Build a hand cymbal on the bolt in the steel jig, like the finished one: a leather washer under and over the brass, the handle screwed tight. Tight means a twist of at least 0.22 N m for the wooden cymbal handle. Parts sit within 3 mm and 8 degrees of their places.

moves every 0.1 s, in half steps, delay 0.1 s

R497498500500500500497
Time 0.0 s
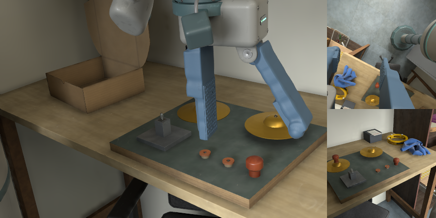C524 R509558361500600500412500548090e437433375

R497502508500506500500
R498508524500514500489
R498522554500528500500
R501534582500542500491
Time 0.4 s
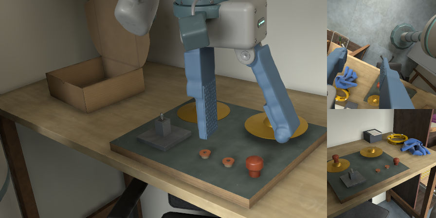C524 R509561367500600500418500558079e439433377

R501542603501552499500
R504546612500558497492
R504548615502560496500
R504548615504560496491
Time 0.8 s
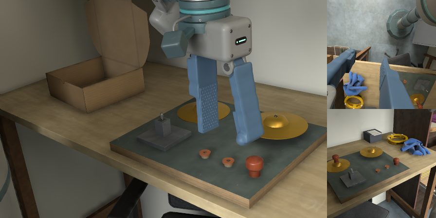C524 R511571390501600499448502586062e446437386

R502548613504560496500
R502548613506560495491
R504548615507562493500
R504546615507562493496
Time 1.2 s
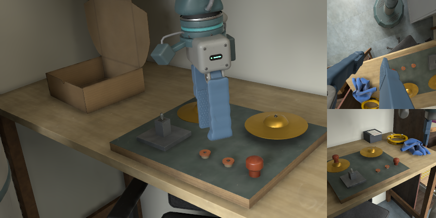C524 R512582415504600500491500600044e453443399

R504546615509562492500
R505548616512564492500
R505548616513566493500
R505548616516566493500
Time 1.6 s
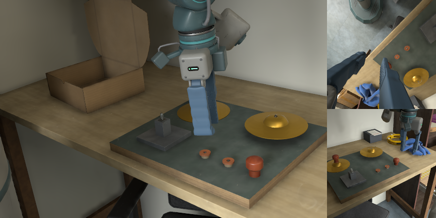C524 R514593439509600503538494592040e458451413

R505546616519566493500
R507548615520566495500
R504558595517556495500
R502572564513538496500
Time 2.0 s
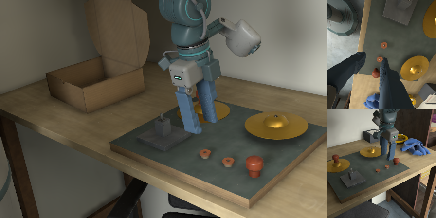C524 R515604463515598509575483564040e462462427

R501564533509520497500
R500544508
R499522499
R497508497
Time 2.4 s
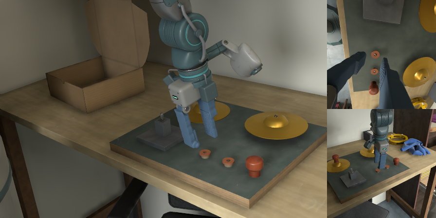C524 R516615467517598511580480556040e465470432

hold
R497498500
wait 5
R494496497
R494494497
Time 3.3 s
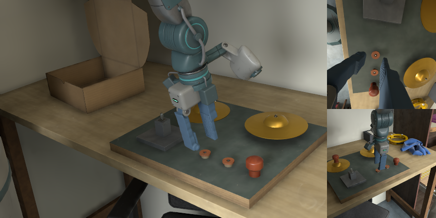C524 R516616467517598512580480557040e465470432

hold
hold
hold
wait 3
R497510503500500500496
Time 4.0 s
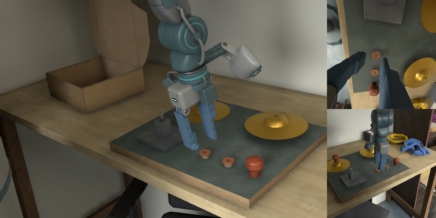C524 R515615467517598512580480557040e465470432

R497524506500500500493
R498534507
R498536507501500499496
R496530501
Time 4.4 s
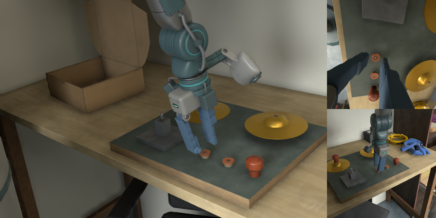C524 R516621468517598511580480557030e468475434

R493520498
R496508498
R496504498
hold
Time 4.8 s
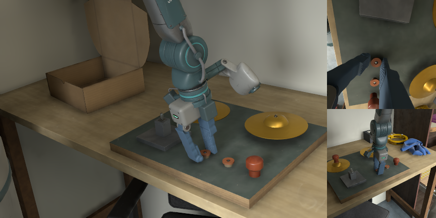C524 R515626468517598512580479556029e469478435

hold
hold
R497496500500500500490
hold
hold
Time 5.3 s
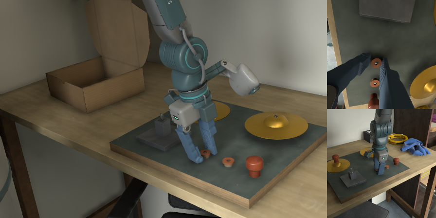C524 R515626468517598512580479556028e469478435

hold
hold
R497498497500500500493
R497498497500500500504
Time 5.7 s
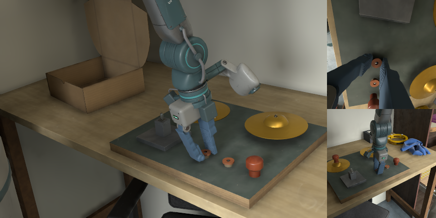C524 R515626468517598512580479556024e469478435

hold
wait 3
R497486500
R497470500
R497440500
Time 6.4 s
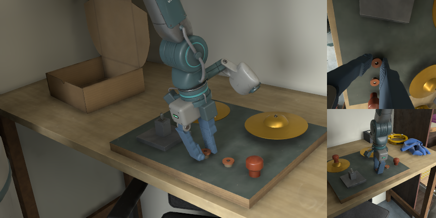C524 R515623468517598512580479556024e468476434

R493416504500498500500
R477406522500494500500
R458414546500490500500
R437448570499486501500
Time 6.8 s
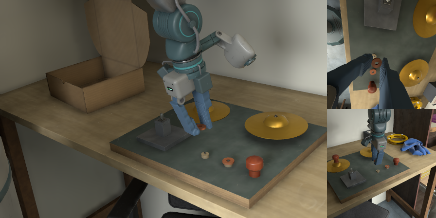C524 R511605473517598513578479559024e459463432

R423486587499482501500
R424506586500480500500
R433508575503484500500
R451504550503488500500
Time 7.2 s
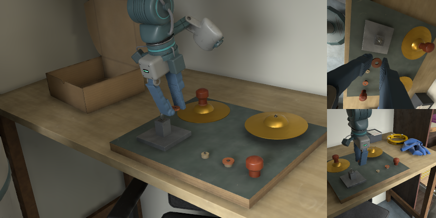C524 R496605491515598514569479569024e450463442

R469500529503492500500
R487498512
R496498504
R497498500
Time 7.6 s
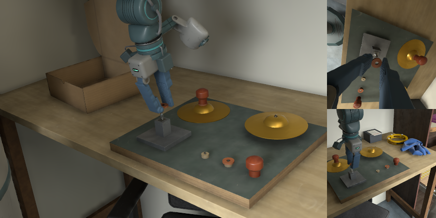C524 R492605495514598516567479571024e448463444

hold
hold
hold
R499498499
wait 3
R497500500
R496504501
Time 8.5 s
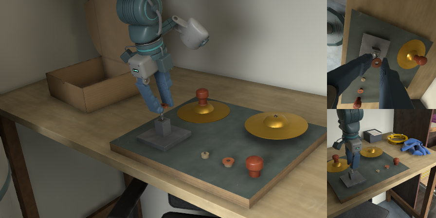C524 R492606495514598516567479571024e448463444

R494506503
R493506504
R491508503
R491508503
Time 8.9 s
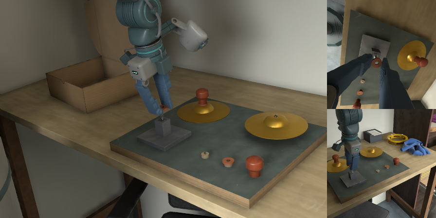C524 R491607496514598516567479571024e448465445

R493508501
R497508500
R499508499
R499508499
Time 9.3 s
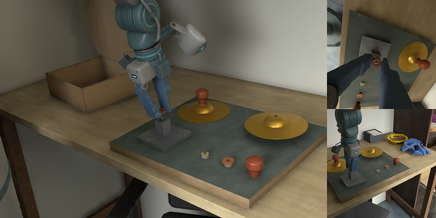C524 R491610496514598516567479571024e449466446

R499510499
R496510498
R496508498
R499508499
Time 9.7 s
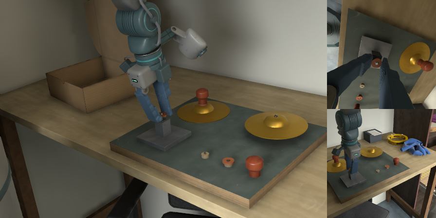C524 R491612496514598516567479571024e449468447

R499508499
R499504499
hold
hold
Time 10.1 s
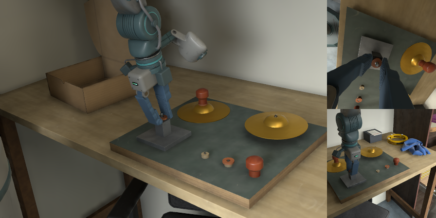C524 R491614496514598516567479571024e450469448

R497498497500500500510
hold
hold
hold
hold
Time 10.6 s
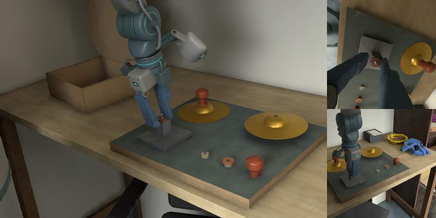C524 R491614496514598516567479571034e450469448

hold
R497486500
R500468500
R504440499503502500500
R516424493507506496493
R550440480523518484500
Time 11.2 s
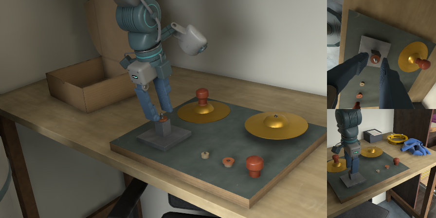C524 R492605496515597517568478570034e447462443

R586472468538528473487
R607496459543534467500
R610506456542534460500
R610510454531532451500
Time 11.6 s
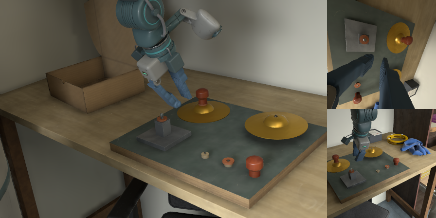C524 R510600490538585536572448546021e454462436

R602512453521530447500
R583524460511524448500
R562536466507518455500
R543548476507512463500
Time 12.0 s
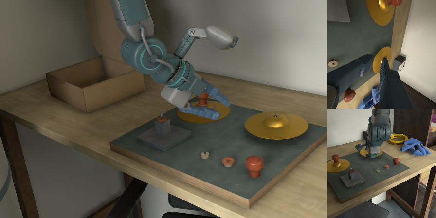C524 R530605481571560536555420524021e464477441

R533552483508506471500
R520544489508502479500
R510528493506500486500
R502512496
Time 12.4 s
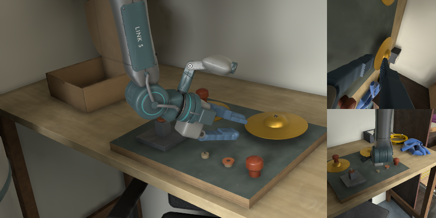C524 R537615478582544536541410518021e470494444

R499504499
hold
hold
hold
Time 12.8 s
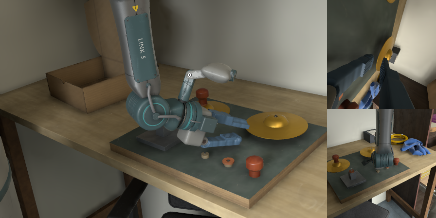C524 R537616478583543536539410517021e471495444

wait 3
R503506500
R508512503501500499500
R514512506
R518504510
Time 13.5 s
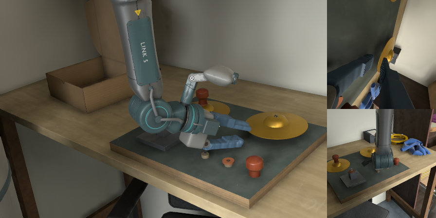C524 R539618479583542537539409517021e472498444

R522498512
R524496511
R527496511502500496500
R524496511502500493500
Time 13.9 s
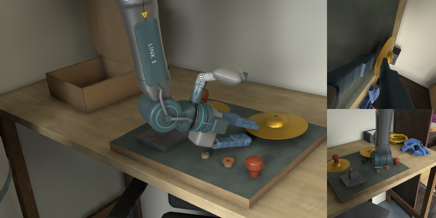C524 R545619481583541537538409516021e473500444

R520494509505500490500
R514490506506500489500
R504490502506500489500
R499484501506500489494
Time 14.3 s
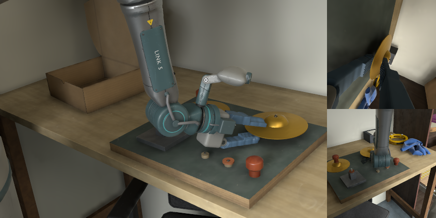C524 R549618483586534538531406513021e474504444

R494482500503500489500
R496484498503500489488
R494486497506500489500
R494486497506500489500
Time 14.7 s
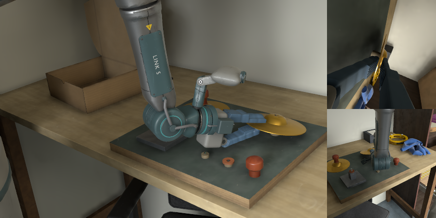C524 R548615483588526539524403510008e474506445

hold
hold
hold
R499496499500500500492
hold
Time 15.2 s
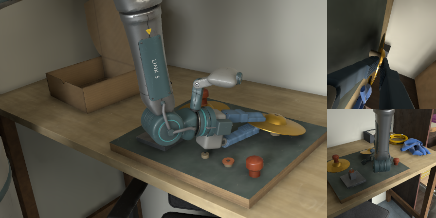C524 R548614483589523539521403509008e474507445

hold
R497494500
hold
hold
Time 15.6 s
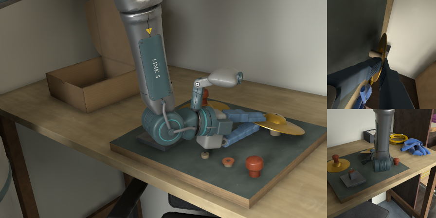C524 R548614483589523539521403509002e474506445

hold
hold
R497486500
R497472500502500496500
R496450498503500492500
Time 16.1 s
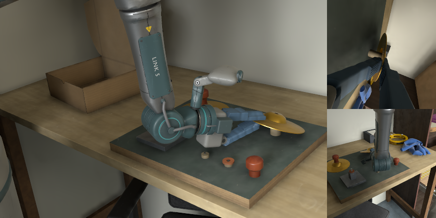C524 R548611483589522539521403509002e474504445

R490436498505500490500
R460436502506500492500
R428448505507502493500
R402470507506502497500
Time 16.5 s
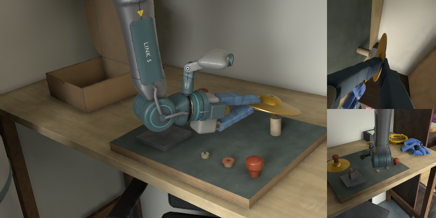C524 R538599483590516540516401505002e469496447

R392488508
R388496507501500501500
R388498507501498501500
R388498507500496500500
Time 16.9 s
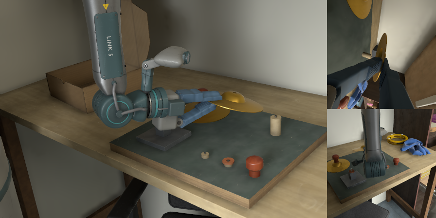C524 R517599485590517540517402504002e457493457

R388498507500494497500
R389498508500494497500
R389498508499492496500
R395498508497490494500
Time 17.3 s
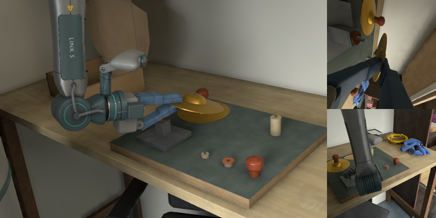C524 R494599487588517544516401505002e442494468

R406502506499490493500
R435516504
R462532500500496497500
R484532501
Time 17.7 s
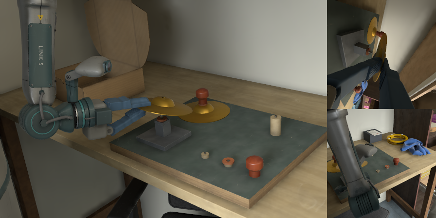C524 R480602488586514548512401507002e430501475

R496522498
R499510499
hold
R499500496
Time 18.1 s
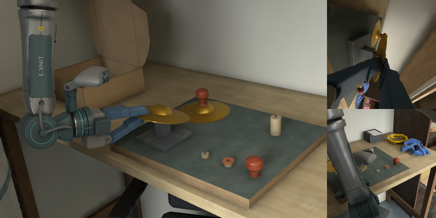C524 R479606489586514549512401507002e430505476

R500498497501500499500
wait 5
R500498497
hold
hold
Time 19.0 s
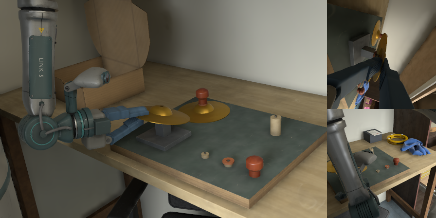C524 R479606488586514549512401507002e430505476

R500496497
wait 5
R500500497
R497504497
R497506497
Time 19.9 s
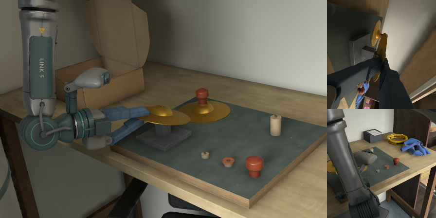C524 R479607488586514549512401507002e430506476

R497508497
R499508499
R499508499
R499508499
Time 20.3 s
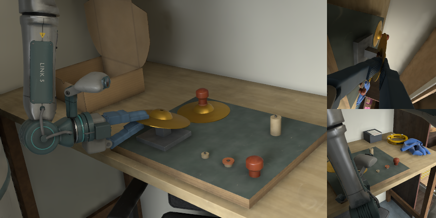C524 R479609488586514549512401507002e430508477

R499508499
R500508497
R500508497
R500508497
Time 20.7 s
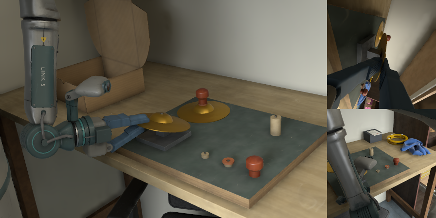C524 R479611488586514549512401507002e430511477

R499510499
hold
hold
R499496499
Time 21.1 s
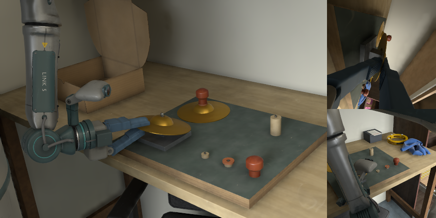C524 R479613488586513549511401506002e430513477

hold
hold
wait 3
R499498496500500500510
R499498496500500500507
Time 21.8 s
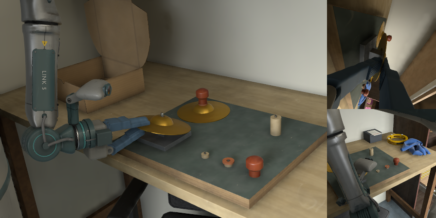C524 R479613488586513549512401507002e430512477

hold
hold
R499496499500500500509
hold
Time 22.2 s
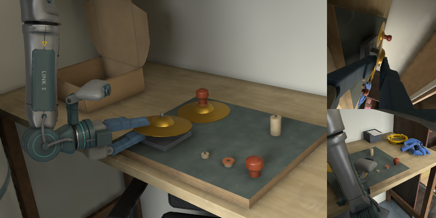C524 R479613488586514549512401507013e430512477

hold
hold
hold
hold
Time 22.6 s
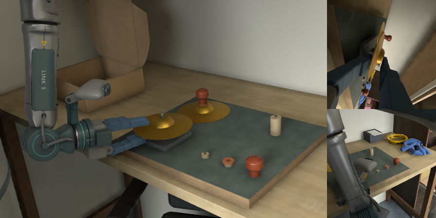C524 R479613488586514549512401507025e430512477

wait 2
R488498490
R472498482
R457492475
R456480470500500503500
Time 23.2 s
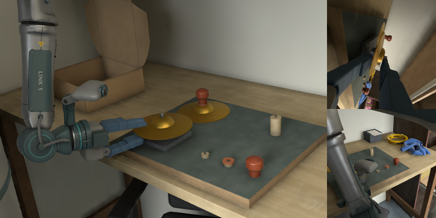C524 R475613486586514549512401507025e425513479

R479452475498502510500
R513432479497506523504
R552450473496512542500
R577484465494516561508
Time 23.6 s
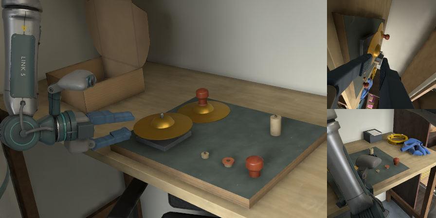C524 R473603481585525546524403508029e428492473

R592502460492516568500
R595504457492512568505
R597504455488506563500
R599502453484498559500
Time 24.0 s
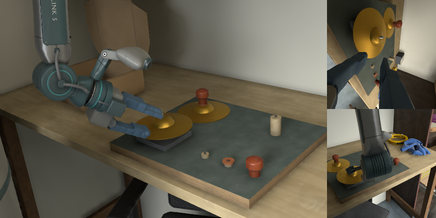C524 R493604473567564536567426508038e449465445

R599502453475488552500
R593500456469482543500
R563498468475486526500
R532498481485490514503
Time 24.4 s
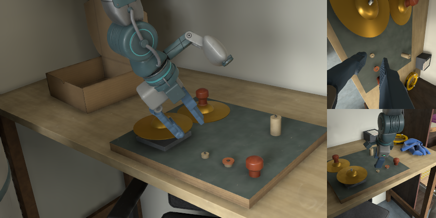C524 R514604464538589526586455526038e460459426

R512500492491492508500
R514500489490494507500
R522500482489496505500
R522498485491494505500
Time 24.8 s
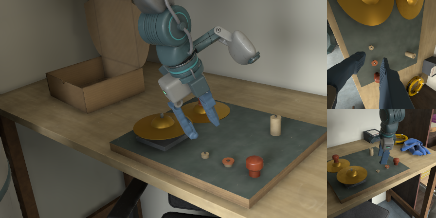C524 R519605461531593519587464535041e462460425

R517498492494492508500
R516498493494492508500
R519498491493494507500
R519504488490494507500
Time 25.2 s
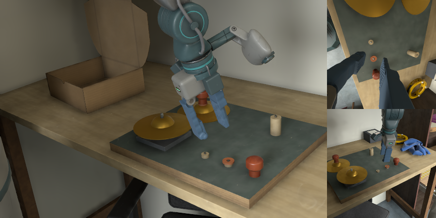C524 R523605459525595516587470540041e464462423

R520528486490492510500
R523550486490490510500
R516550491494494505500
R504532496
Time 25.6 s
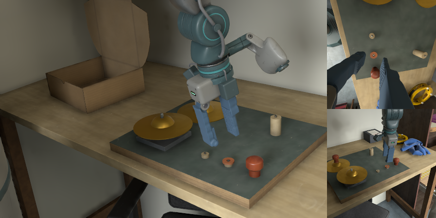C524 R528612457517598511586480547041e471471424

R496512498
R494502500
hold
hold
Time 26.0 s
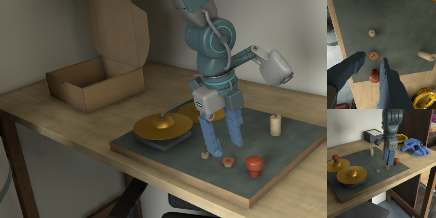C524 R528616457518598511586479547041e472472425

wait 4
R496496498
R494496500
hold
hold
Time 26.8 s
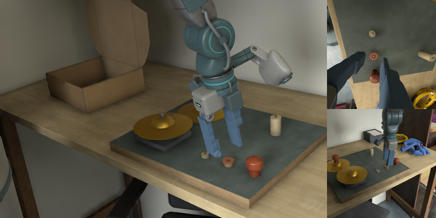C524 R528616457518598511586479547041e471472425

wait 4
R496508498500500500495
R496522498500498500492
R494532497
R494534497499500499496
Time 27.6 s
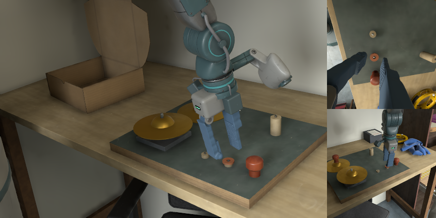C524 R528619457517598511585480548033e473475426

R494528497
R496518498
R496510498
R496504498
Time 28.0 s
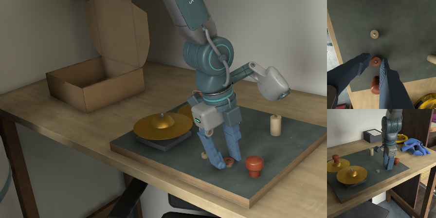C524 R527625457518598510585480548029e475479427

hold
hold
R496496498500500500490
hold
hold
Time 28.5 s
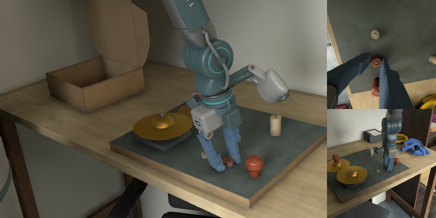C524 R527625456518598510585480548026e475479427

hold
hold
R499498499500500500495
hold
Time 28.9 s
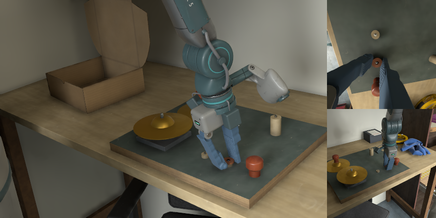C524 R527626456518598510585480548023e475479427

hold
hold
R497488500
R497474500
R497450500
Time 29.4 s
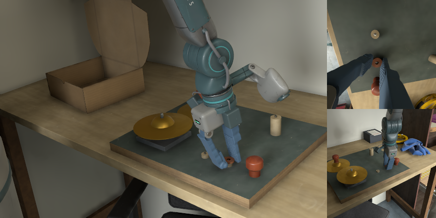C524 R527623457518598510585480548023e474477427

R494432500
R486412511500496500500
R472408526500492500500
R450432552499486501500
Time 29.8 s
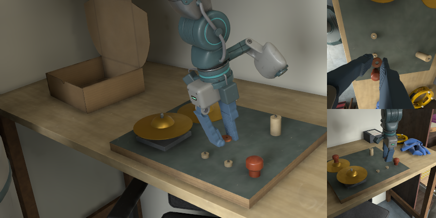C524 R525607459518598511584479550023e466465425

R430468572499480501500
R421492583499478501500
R421502583500476503500
R420506581501476501500
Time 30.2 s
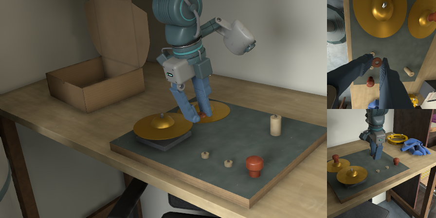C524 R510603476515598512575481563023e457462433

R421506580503478500500
R429504573503480500500
R442502561503482500500
R461500540503488500500
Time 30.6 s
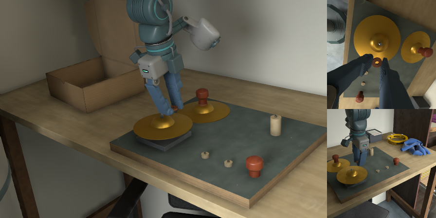C524 R495605491514598515565480573023e450463442

R475500523503492500500
R487498510
R494498503
hold
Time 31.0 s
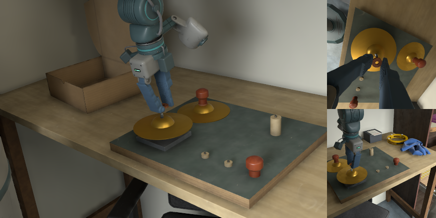C524 R492605495513598516562479576023e448463444

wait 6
R496500498
R494504500
R493506501
R493506504
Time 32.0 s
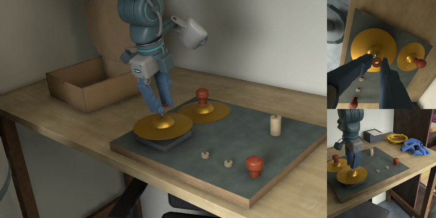C524 R492606495513598516562479575023e448464444

R493508504
R494508503
R494508500
R496508498
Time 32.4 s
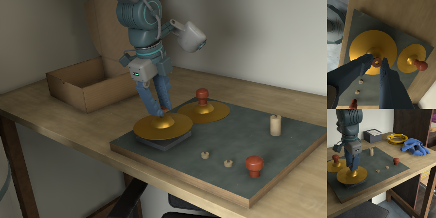C524 R491608496513598516562479575023e449465446

R496510498
R497510500
R499508499
R499508499
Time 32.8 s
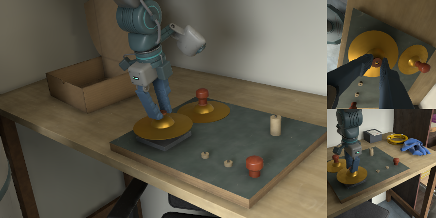C524 R491611496513598516562479575023e449467447

R497506497
hold
hold
hold
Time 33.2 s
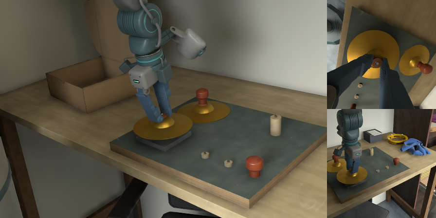C524 R491612496513598516562479575023e450468447

R499498499500500500511
hold
hold
hold
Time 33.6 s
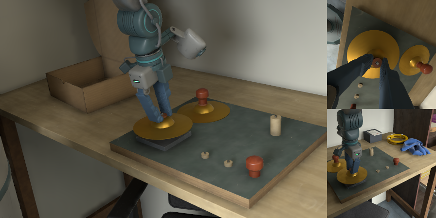C524 R491612496513598516562479575032e450468447

hold
hold
hold
hold
R497486500
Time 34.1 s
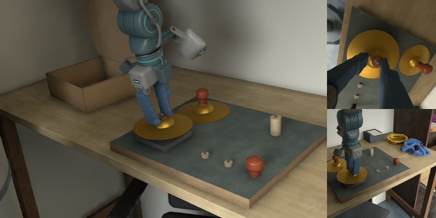C524 R491612496513598516562479575034e450468447

R499470501
R501444499499496499500
R507426487496486498506
R525438463489452494500
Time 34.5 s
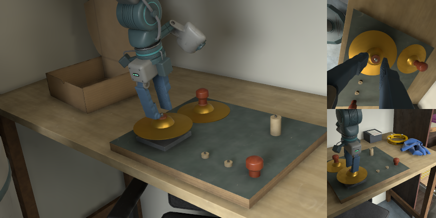C524 R492602495513598516559480578034e447461443

R544464436482418492511
R556488422479402492500
R559500420479398495505
R556506420480394497500
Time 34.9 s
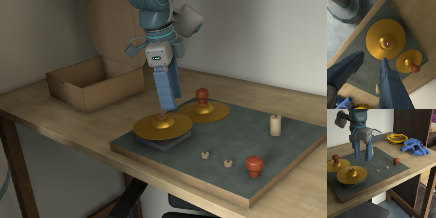C524 R502598480510599509496491600050e453459435

R555504421484394498505
R555504421486394500500
R556504420486394500500
R556504420489394500500
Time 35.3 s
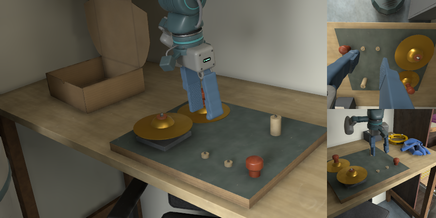C524 R513599466506600505433500574055e461461427

R555502421491394503500
R555504421493394504500
R553508425494398503500
R541528442496420501500
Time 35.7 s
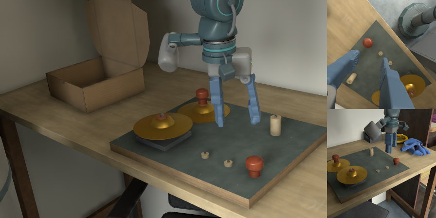C524 R526601449501600502400501505055e470465418

R524548461496448501500
R509546483497474500500
R502530496
R496514498
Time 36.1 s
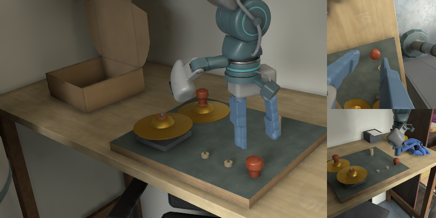C524 R531610442499600500404499471055e475472417

hold
hold
R499498499
hold
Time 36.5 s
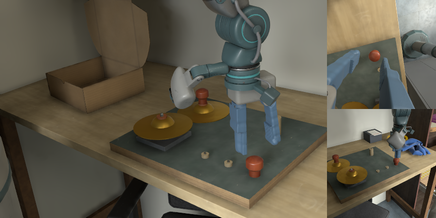C524 R531611442500600500404500472055e476473417

hold
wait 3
R497512500500500500496
R497530500500500500493
R500542500
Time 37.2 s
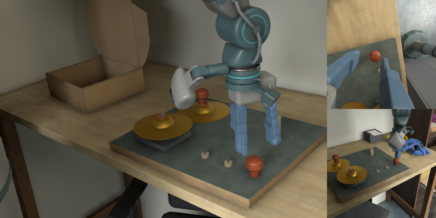C524 R531613442500600500404500472055e477475418

R501542501501500499489
R503532500
R501518499
R500504500
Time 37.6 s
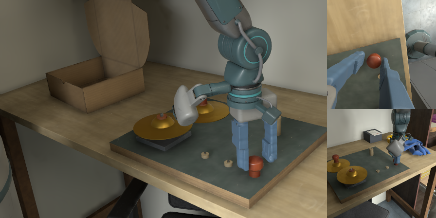C524 R532622442500600501404500472044e480481419

R499500501
hold
R499498499499500499484
hold
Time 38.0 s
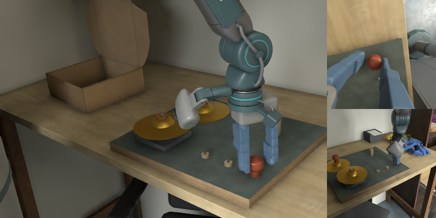C524 R532622442500600501404500472044e480481419

R496496498500500500500
hold
hold
hold
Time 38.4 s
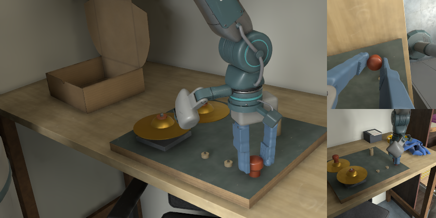C524 R532622442500600500404500472034e480481419

R497484500500500500490
R497468500
R497440500
R496416501500496500500
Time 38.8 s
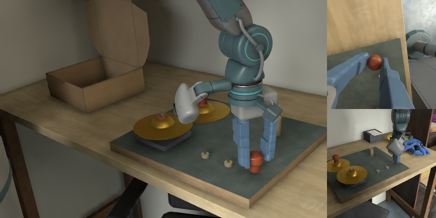C524 R532616442500600500404500472034e478477418

R484402512499482501500
R469404529499466501500
R452434548499446501500
R439470561500430503500
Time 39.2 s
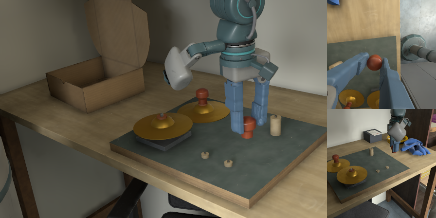C524 R527598448500600500414500450034e468464419

R433494566500422503500
R436500566500422503500
R436500566501422501500
R435500565501422501500
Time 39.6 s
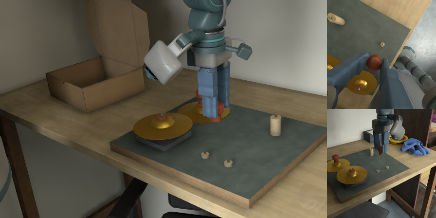C524 R513598462499600499456498410034e462462428

R433500566501422501500
R433502566501422501500
R436502566503422500500
R436500563503422500500
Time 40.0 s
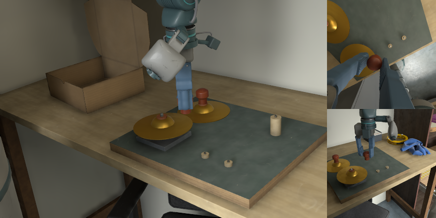C524 R500599477499600499513499401034e455462436

R443500556503430500500
R452500548503442500500
R466500534503460500500
R480498519503476500500
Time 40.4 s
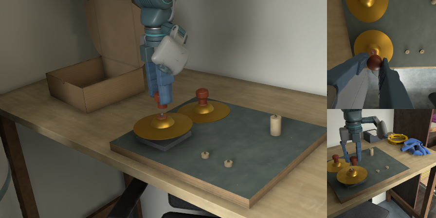C524 R490599488499600499554500416034e449462442

R490498507503488500500
R493496501
hold
hold
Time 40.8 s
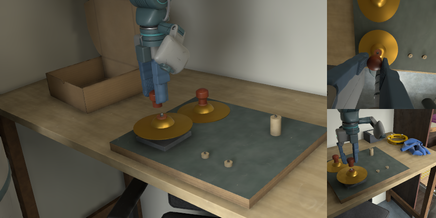C524 R489599489499600500558501419034e448462442

R499498499
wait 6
R500500500
R501504501
R501506501
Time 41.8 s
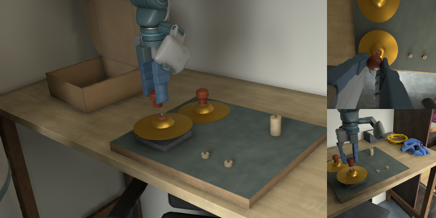C524 R490600489499600500558501419034e449463443

R501508501
R501508501
R501506501
R503506503
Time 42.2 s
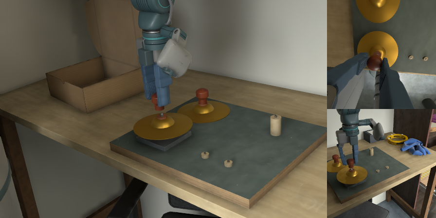C524 R490602490499600500558501419034e450464444

R501508501
R500508500
R499508499
R499508499
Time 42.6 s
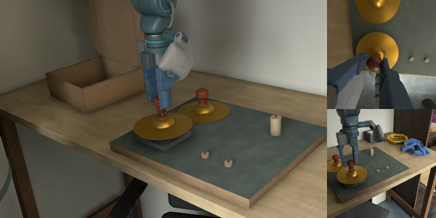C524 R491604490499600500558501419034e451466444

R496508498
R496504498
R497498500
hold
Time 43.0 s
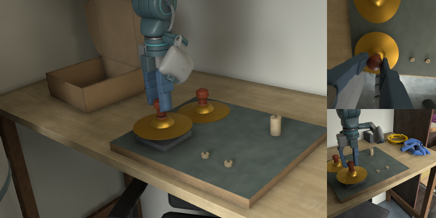C524 R491606490500600500558501419034e451467445

hold
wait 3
R496498498500504500500
R493498496500530500500
R489498494500560497500
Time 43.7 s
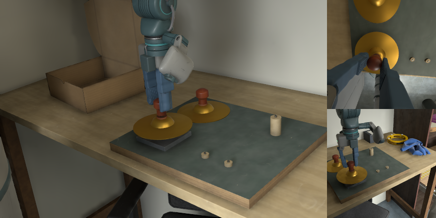C524 R491606490500600500555500417034e451467445

R485498495499588499500
R482498498499606501500
R482498501501616501500
R482498504501618501500
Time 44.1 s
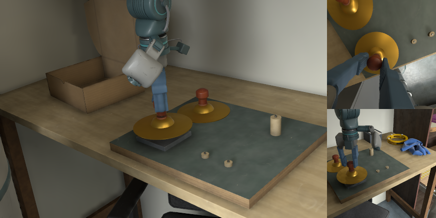C524 R488606489501600499490499401034e449466445

R483498508501618501500
R486498511501618501500
R488498514501618501500
R491498514503618500500
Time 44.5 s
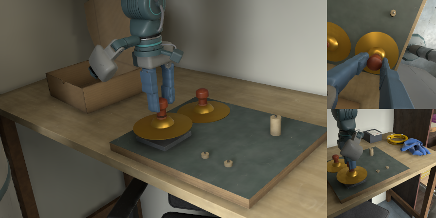C524 R485606491500600499417500444034e448466447

R495498515503618500500
R498498516503618500500
R502498517501618499500
R505498514501618499500
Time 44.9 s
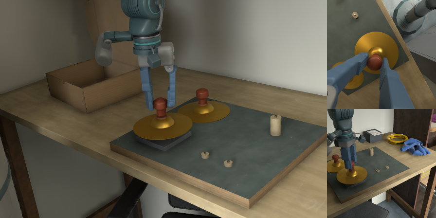C524 R484606495499600499404500529034e447467448

R508498512501618499500
R511498509501618499500
R514498506500618497500
R516498502500618497500
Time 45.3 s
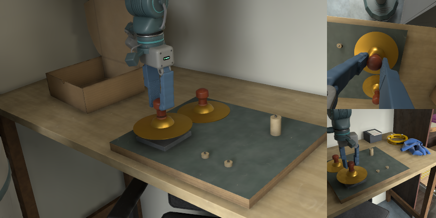C524 R487606497499600500461500592034e449469449

R516498499500618497500
R514498495500618497500
R513498490500618497500
R512498489499616499500
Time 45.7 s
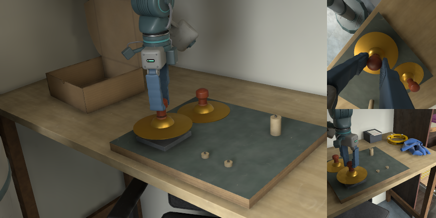C524 R490606497500600501546499589034e450469448

R509498486499616499500
R506498483497618500500
R502498482497618500500
R499498482497616500500
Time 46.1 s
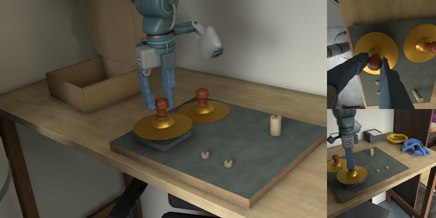C524 R493606494500600501598500522034e451469446

R496498484499598499500
R493498487497576500500
R495498491499544501500
hold
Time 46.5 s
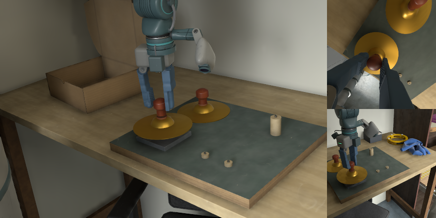C524 R492606492501600500590499457034e451468446

hold
hold
R497498500500502500511
hold
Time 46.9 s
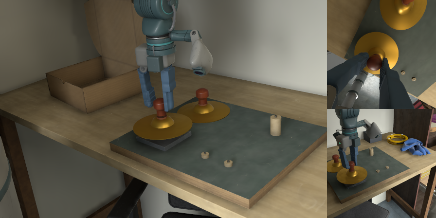C524 R492606492500600500589500454034e451468446

hold
hold
R499498501500484500500
R503496503500454500500
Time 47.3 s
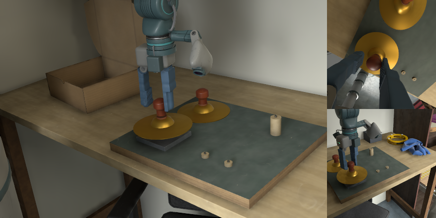C524 R492606492500600500591500458045e451468446

R505496509500424500500
R504496516500400500500
R497498520500386500500
R491498520500380500500
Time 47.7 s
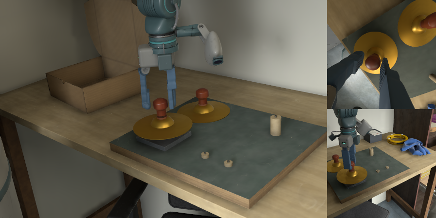C524 R493606495500600500597500525045e452470447

R487498515503380500500
R484496512503380500500
R480496511501382501500
R477498508500382500500
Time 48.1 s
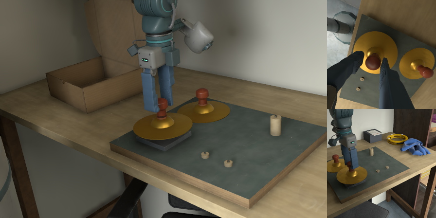C524 R491606498500600500541500591045e450470449

R477498502501380499500
R477496497501380501500
R478496491501382501500
R478498488501382501500
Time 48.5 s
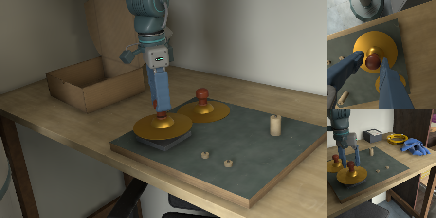C524 R486606498500600500455500589045e448469449

R482498487500380500500
R486498483500380500500
R491498479500382500500
R495498474499382501500
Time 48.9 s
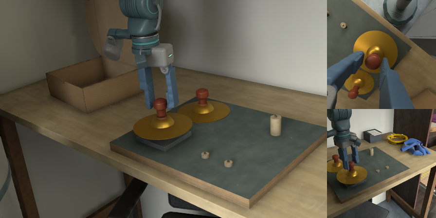C524 R483606495501600500402500522045e447466448

R499496476499380501500
R505496479500380500500
R509498480500382500500
R510498482499382501500
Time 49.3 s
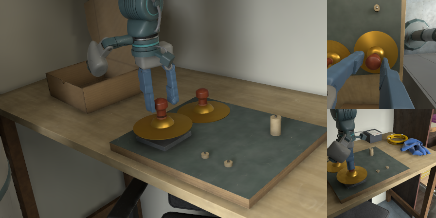C524 R484606490500600500422501438045e448465446

R515498486499380501500
R519498491500380500500
R517498495500392500500
R513496499501410499500
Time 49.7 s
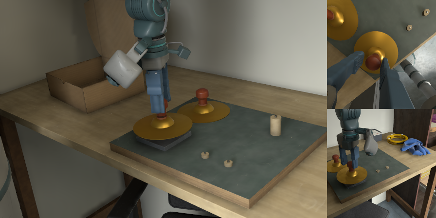C524 R488606488499600500496500400045e450466445

R507496504501440499495
R501498504499472499500
R497498503499494499482
hold
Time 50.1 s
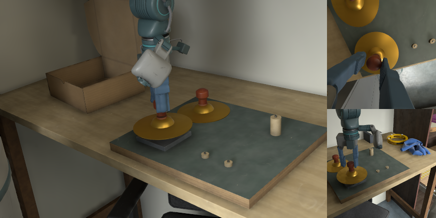C524 R490606489500600500524500403034e450466445

hold
hold
R496498498500516500500
R490498498500544500490
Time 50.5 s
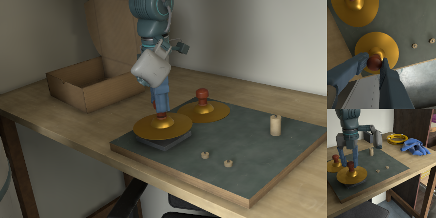C524 R489606489500600500519500402034e450466445

R486498500500576500500
R483498502500600500500
R483498505500614500500
R483498508501618501500
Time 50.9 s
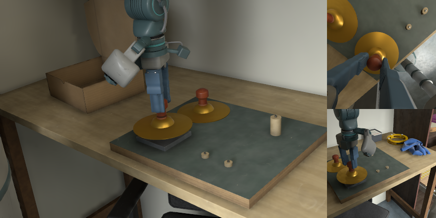C524 R487606490501600499452499412034e449466446

R484498512501620501500
R487498515503620500500
R491498517503618500500
R497498517503618500500
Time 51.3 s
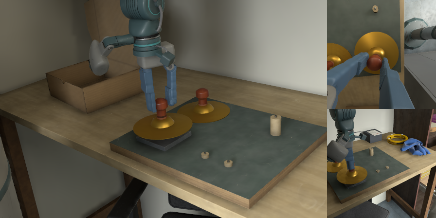C524 R484606493500600499402500481034e447466447

R500498517501620499500
R504498516501620499500
R507498513501618499500
R511498512501618499500
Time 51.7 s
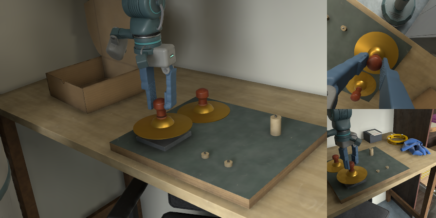C524 R485606496499600499424500565034e448468449

R513498507501620499500
R515498505500620497500
R516498502500618497500
R516498496500618497500
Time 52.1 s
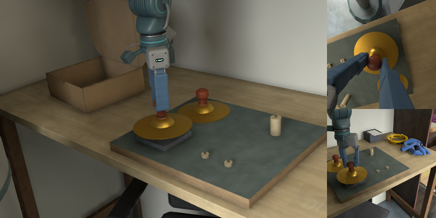C524 R489606498499600500513500599034e449470449

R514498492500620497500
R513498490499620499500
R510498488499618499500
R508498485497618500500
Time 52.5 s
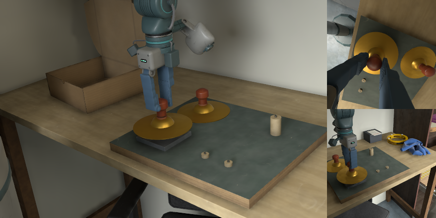C524 R492606496499600501579500562034e451470448

R505498482497620500500
R501498480497620500500
R496498482497608500500
R495498486497590500500
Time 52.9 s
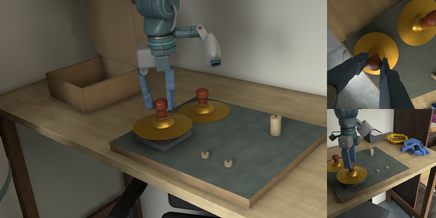C524 R493606493500600501598500480034e452469446

R493498490499560501500
R495498494499528501500
hold
hold
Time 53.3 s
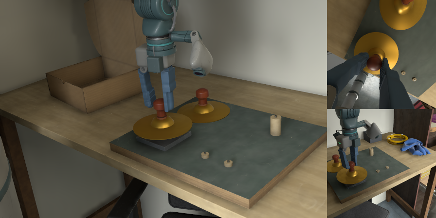C524 R492606492500600500589500454034e451468446

R496498498500500500511
hold
hold
hold
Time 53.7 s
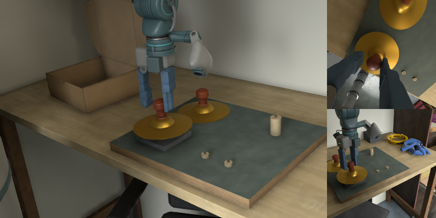C524 R492606491500600500589500454045e451468446

R499498501500494500500
R503496503500470500500
R505496506500440500500
R504496513500410500500
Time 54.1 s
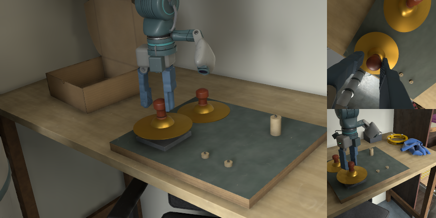C524 R493606492500600500597500475045e452469446

R500498517500390500500
R494498520501382499500
R490498518503382500500
R487496515501382501500
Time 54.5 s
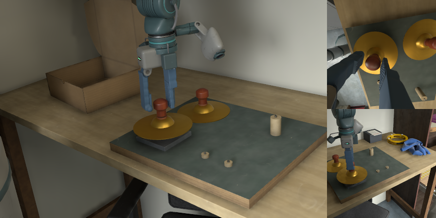C524 R493606497500600500583500556045e451470448

R481496512500380500500
R479498509501380499500
R477498505503380500500
R476496498501382501500
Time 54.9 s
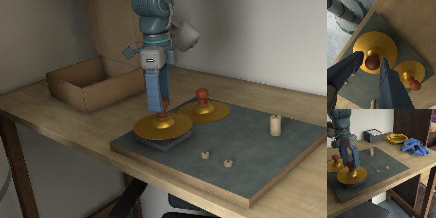C524 R489606499500600500509500600045e449470449

R478496494501382501500
R479498490500380500500
R479498487500380500500
R482496484500382500500
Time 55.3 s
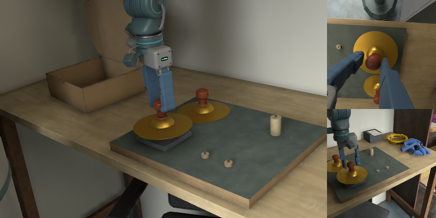C524 R485606497500600500428500570045e447468449

R489496480501382501500
R494498476499380501500
R498498477499380501500
R502498479499380501500
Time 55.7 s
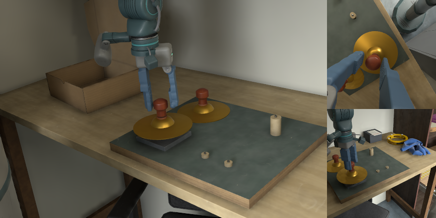C524 R483606493500600500401500488045e447466447

R506498480500382500500
R510498482500382500500
R513496482500380500500
R516498488500380500500
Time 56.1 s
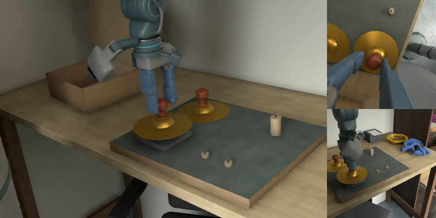C524 R486606489500600500446500416045e449465445

R517498492500384500500
R514498498499400499500
R511496503499424499495
R504496504500458500500
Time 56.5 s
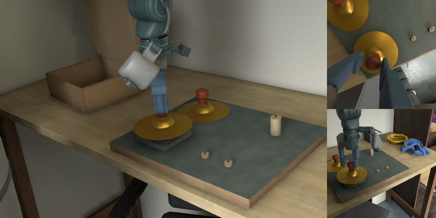C524 R489606489500600500521500402044e450466445

R499498501500486500482
R497498500
hold
hold
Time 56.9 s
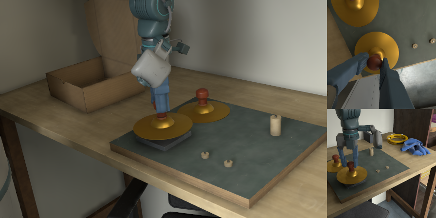C524 R489606489500600500523500403034e450467445

R497498500501504499500
R493498498501530499490
R489500500500560500500
R484500501500590500500
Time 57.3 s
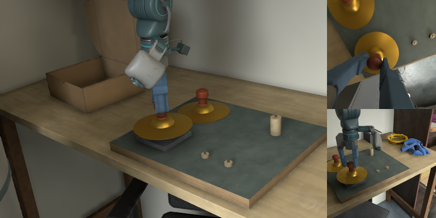C524 R489606489501600500501500400034e450466445

R482500504500608500500
R481500507501618501500
R484500509501620501500
R487500512501620501500
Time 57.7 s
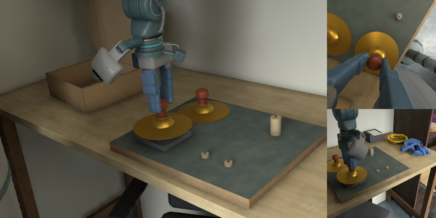C524 R485606491501600499419500441034e448466446

R490500515501618501500
R494500517503620500500
R497500517501620499500
R501500516501620499500
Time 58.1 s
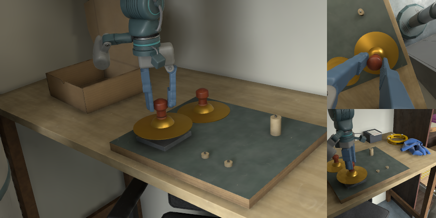C524 R484606494500600499401500515034e447467448

R505500514503620500500
R510500513503620500500
R512500510501620499500
R514500506500618497500
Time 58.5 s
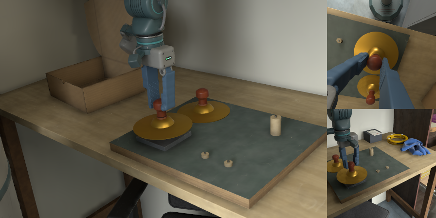C524 R486606497499600499449500586034e448469449

R514500503500618497500
R516500499500620497500
R517500495500620497500
R514500492499620499500
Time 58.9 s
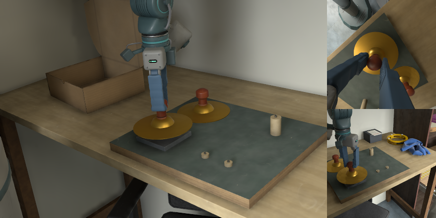C524 R490606498499600500534500594034e450470449

R513500488499620499500
R510500485499620499500
R506500483499620499500
R502500482497620500500
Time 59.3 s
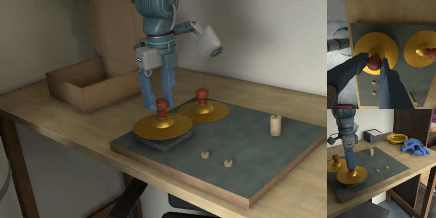C524 R492606495500600501595500532034e451470447

R498500480497616500500
R495500483497600500500
R493500487499576501500
R495500491499544501500
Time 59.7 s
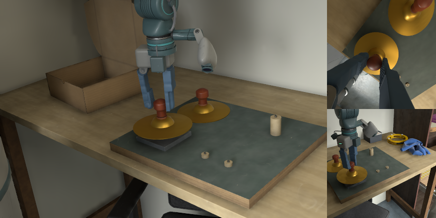C524 R492606492501600501592500461034e451468446

hold
hold
hold
R496500498500498500511
hold
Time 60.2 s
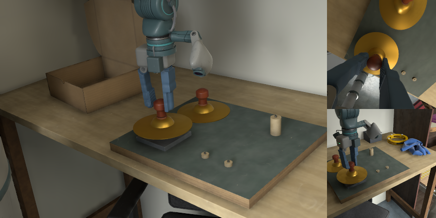C524 R492606492500600500589500454034e451468446

hold
hold
hold
R497496500500500500500
R500496500500484500500
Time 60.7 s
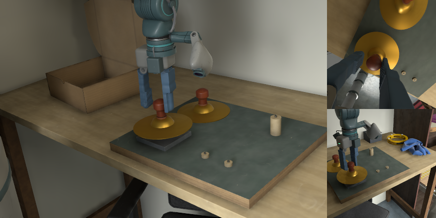C524 R492607492500600500589500454045e451468446

R504496504500456500500
R505496509500426500500
R502498514500400500500
R497498520500384500500
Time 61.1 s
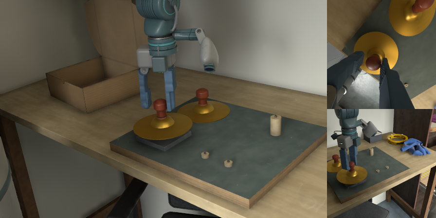C524 R493606493500600500600500493045e452470447

R491498520501380501500
R487496518503380500500
R484496512503382500500
R481496509501382499500
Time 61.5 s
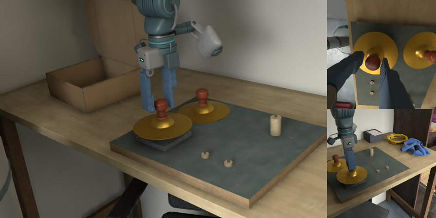C524 R492606497500600500569500573045e451471449

R477498508500380500500
R476498504501380501500
R477498497501382501500
R479496492501382501500
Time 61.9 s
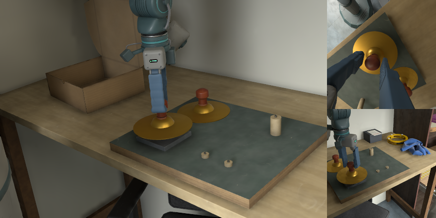C524 R488606499500600500487500599045e448470450

R478496488500380500500
R482498484500380500500
R485498481501380501500
R491498479501382501500
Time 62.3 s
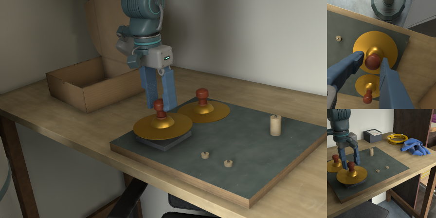C524 R484606496500600500415500552045e447467449

R495498477500382500500
R501498477500380500500
R503496477499380501500
R508496479499382501500
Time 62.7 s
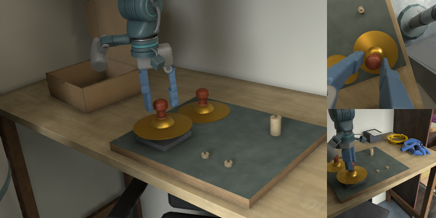C524 R484606492500600500406500467045e447466447

R512498483500382500500
R515498486500380500500
R517498489499380499500
R517498495499392499500
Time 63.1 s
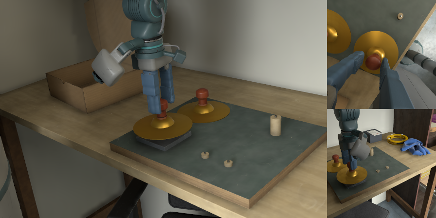C524 R487606489500600500466500406045e449466445

R514498500500410500500
R508496503500440500495
R500496503501472499500
R497498503501494499482
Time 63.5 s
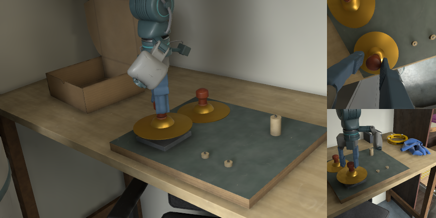C524 R490606489500600500524500403042e451467445

hold
hold
hold
R496498498499516499500
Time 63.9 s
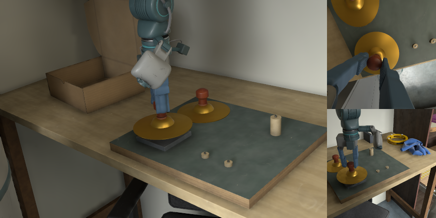C524 R489606489500600500523500403034e451467445

R490498498499544499490
R486498500500576500500
R482498501501600501500
R483498505501614501500
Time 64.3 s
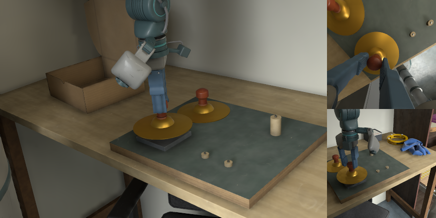C524 R487606489501600500473500404034e449466446

R483498508501618501500
R486498511501620501500
R488498514501620501500
R492498515501620501500
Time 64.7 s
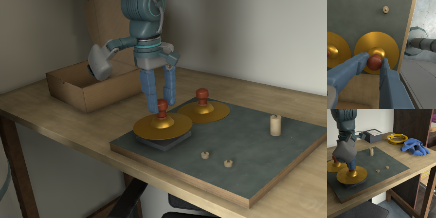C524 R485606492500600499408500460034e448466447

R495498515500620500500
R500500517501620499500
R504500516501618499500
R507498513501618499500
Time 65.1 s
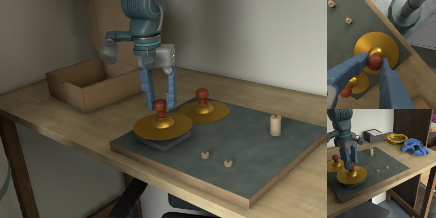C524 R485606495499600499411500546034e448468449

R511498512501620499500
R513498507503620497500
R515498505502618496500
R516500502500618497500
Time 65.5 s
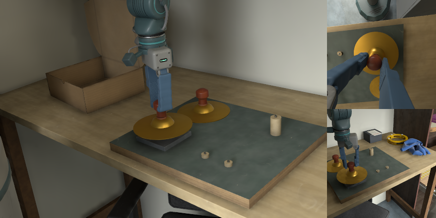C524 R487606498499600500480500598034e449470449

R516500496499620499500
R516498493500620497500
R513498490499618499500
R510498488499618499500
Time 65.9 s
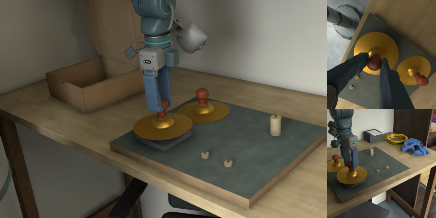C524 R491606497499600501563500577034e451470448

R508498485499620499500
R505498482499620499500
R501498480497620500500
R498498483497608500500
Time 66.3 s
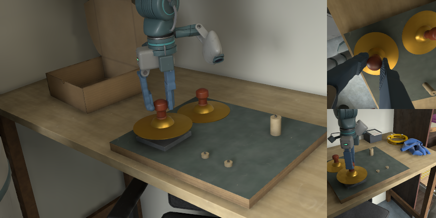C524 R493607494500600501600500499034e452469446

R495498486497590500500
R493498490499560501500
R495498494499528501500
hold
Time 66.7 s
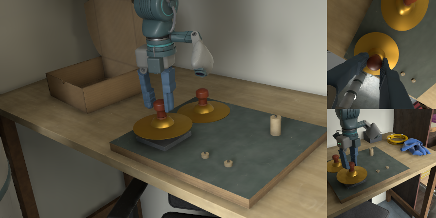C524 R492607492500600501589500454034e452468446

hold
R497498500500500500511
hold
hold
hold
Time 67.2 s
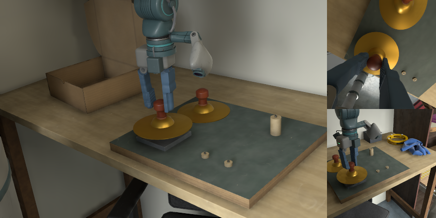C524 R492607492500600500589500454038e452469446

hold
hold
R499498499500494500500
R501498501500470500500
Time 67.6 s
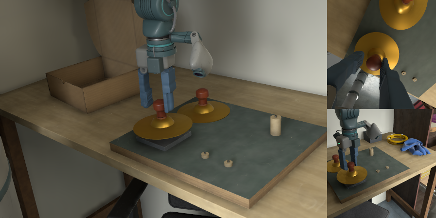C524 R492607492500600500590500456045e452469446

R505496506500440500500
R504496513500412500500
R500498517500392500500
R494498520501382499500
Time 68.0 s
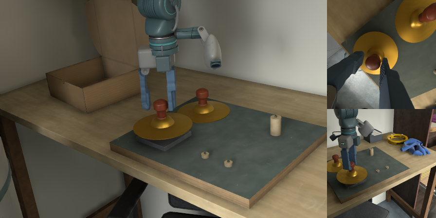C524 R493607494500600500599500514045e452470447

R490498518503382500500
R487496515501382501500
R481496512500382500500
R479496509501382499500
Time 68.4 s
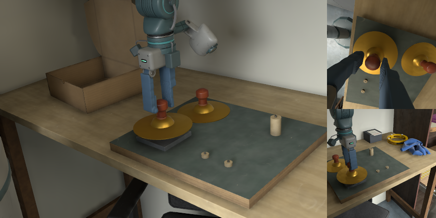C524 R491607498500600499552501585045e450471449

R477498505503382500500
R476498498501380501500
R478498494501380501500
R478496491500382500500
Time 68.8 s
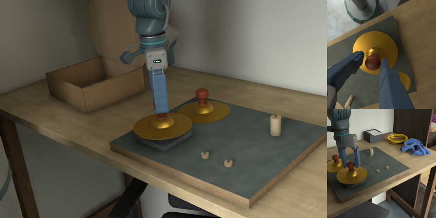C524 R487607498500600500466500594045e448470450

R479498487500382500500
R484498483500382500500
R489498480501382501500
R494496479500382503500
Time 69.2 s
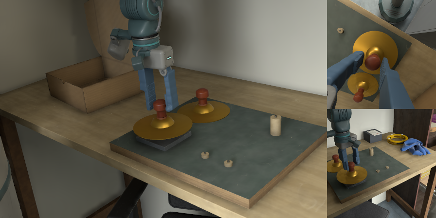C524 R483607495500600500406500534045e447467449

R496496479499382501500
R501498477500382500500
R505498479500382500500
R509498480500382500500
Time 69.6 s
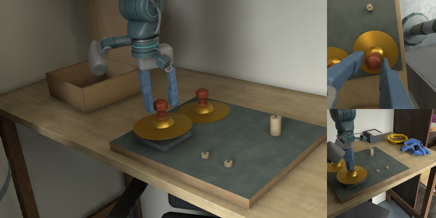C524 R484607491500600500414500449045e448466447

R513498482500382500500
R517498486500380500500
R517496492499384499500
R514496498499402499500
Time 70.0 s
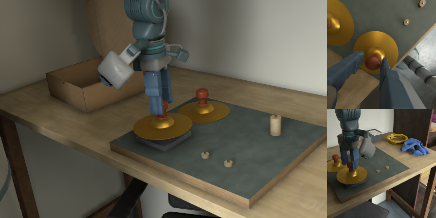C524 R488607488500600500493500400045e450466445

R510498502500424500495
R506498503500456500500
R500498503500486497482
hold
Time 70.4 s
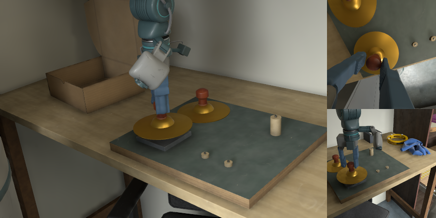C524 R490607489500600500520500402034e450467445

R494498500500502500500
R497498500
R497498500500504500500
R493498498500526500490
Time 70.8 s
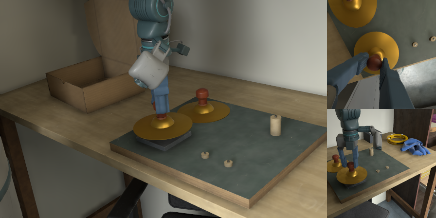C524 R489607489500600499519499402034e450467445

R489498500501554499500
R484498501500580500500
R483498502501598501500
R484498507501606501500
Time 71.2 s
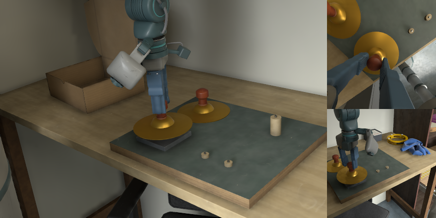C524 R487607489501600499465499406034e449466446

R484498509501608501500
R487498512501606501500
R488498514503606500500
R492498515501608499500
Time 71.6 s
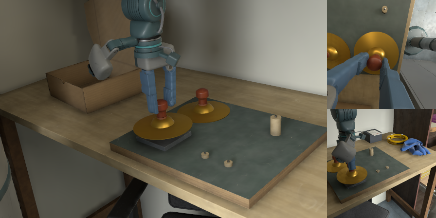C524 R484607492500600499408499460034e448467447

R495498515501608499500
R500498514501608499500
R502498514503606500500
R505498514501606499500
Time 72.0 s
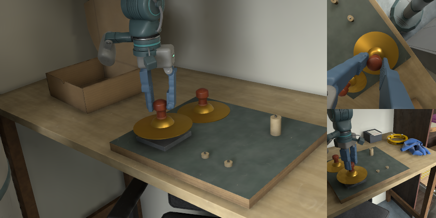C524 R484607495499600499407500538034e448468449

R508498512503608497500
R511498509502608496500
R513498507501606499500
R513498505501596499500
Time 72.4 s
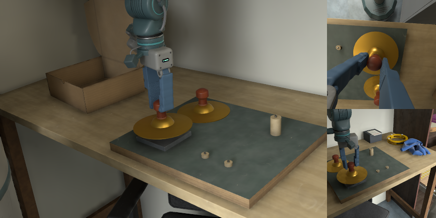C524 R487607498499600500463500593034e449470449

R511498500500586497500
R510498499500574497500
R509498497499564499500
R507498496499554499500
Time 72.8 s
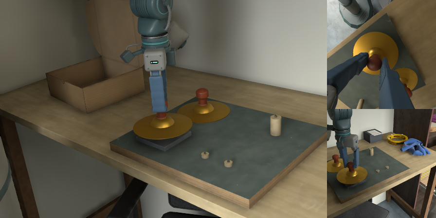C524 R489607498499600500518500598034e450470449

R504498496499544499500
R502498496499532499500
R502498496499522499500
R500498497500512500500
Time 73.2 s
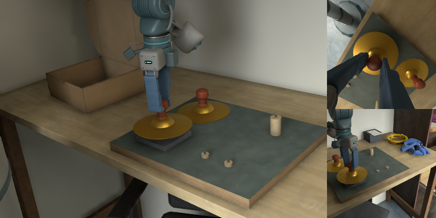C524 R490607498500600500541500591034e450470449

R497498497500506500500
hold
hold
R497498497499502499517
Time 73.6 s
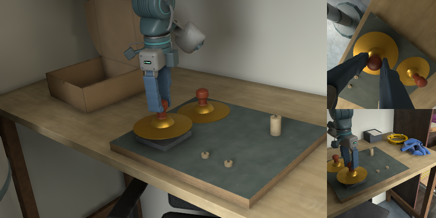C524 R490607498500600501542499591034e450470449

hold
R499498499
hold
hold
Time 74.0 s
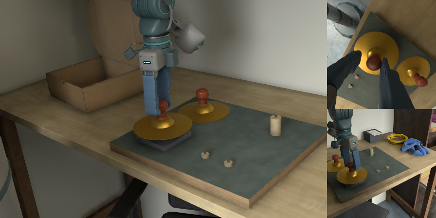C524 R490607497500600500543500590051e450470449

hold
R499486501
R500470503
R497440500
R490418490499500501529
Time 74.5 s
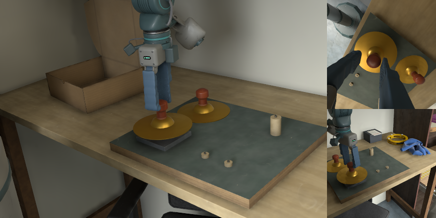C524 R490601498500600500543500590051e448467447

R467420462
R444438432499500501539
R434454422500500500500
R441466429
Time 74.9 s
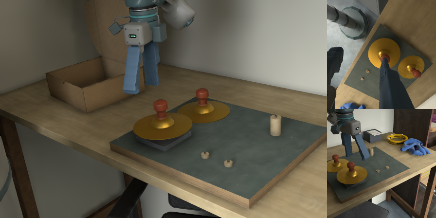C524 R481587486500600500543500590090e440452437

R456480448
R473490468
R488496484
hold
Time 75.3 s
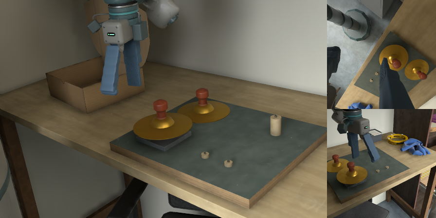C524 R475584479500600500543500590090e436446432

hold
hold
hold
hold
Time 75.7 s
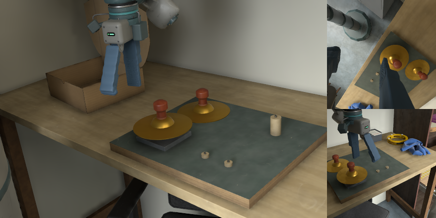C524 R475584479500600500543500590090e436446432

hold
hold
hold
hold
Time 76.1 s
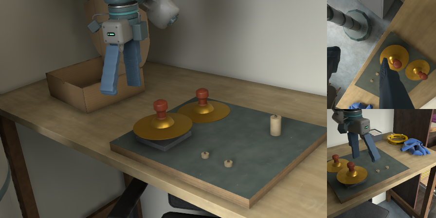C524 R475585479500600500543500590090e436446432

done
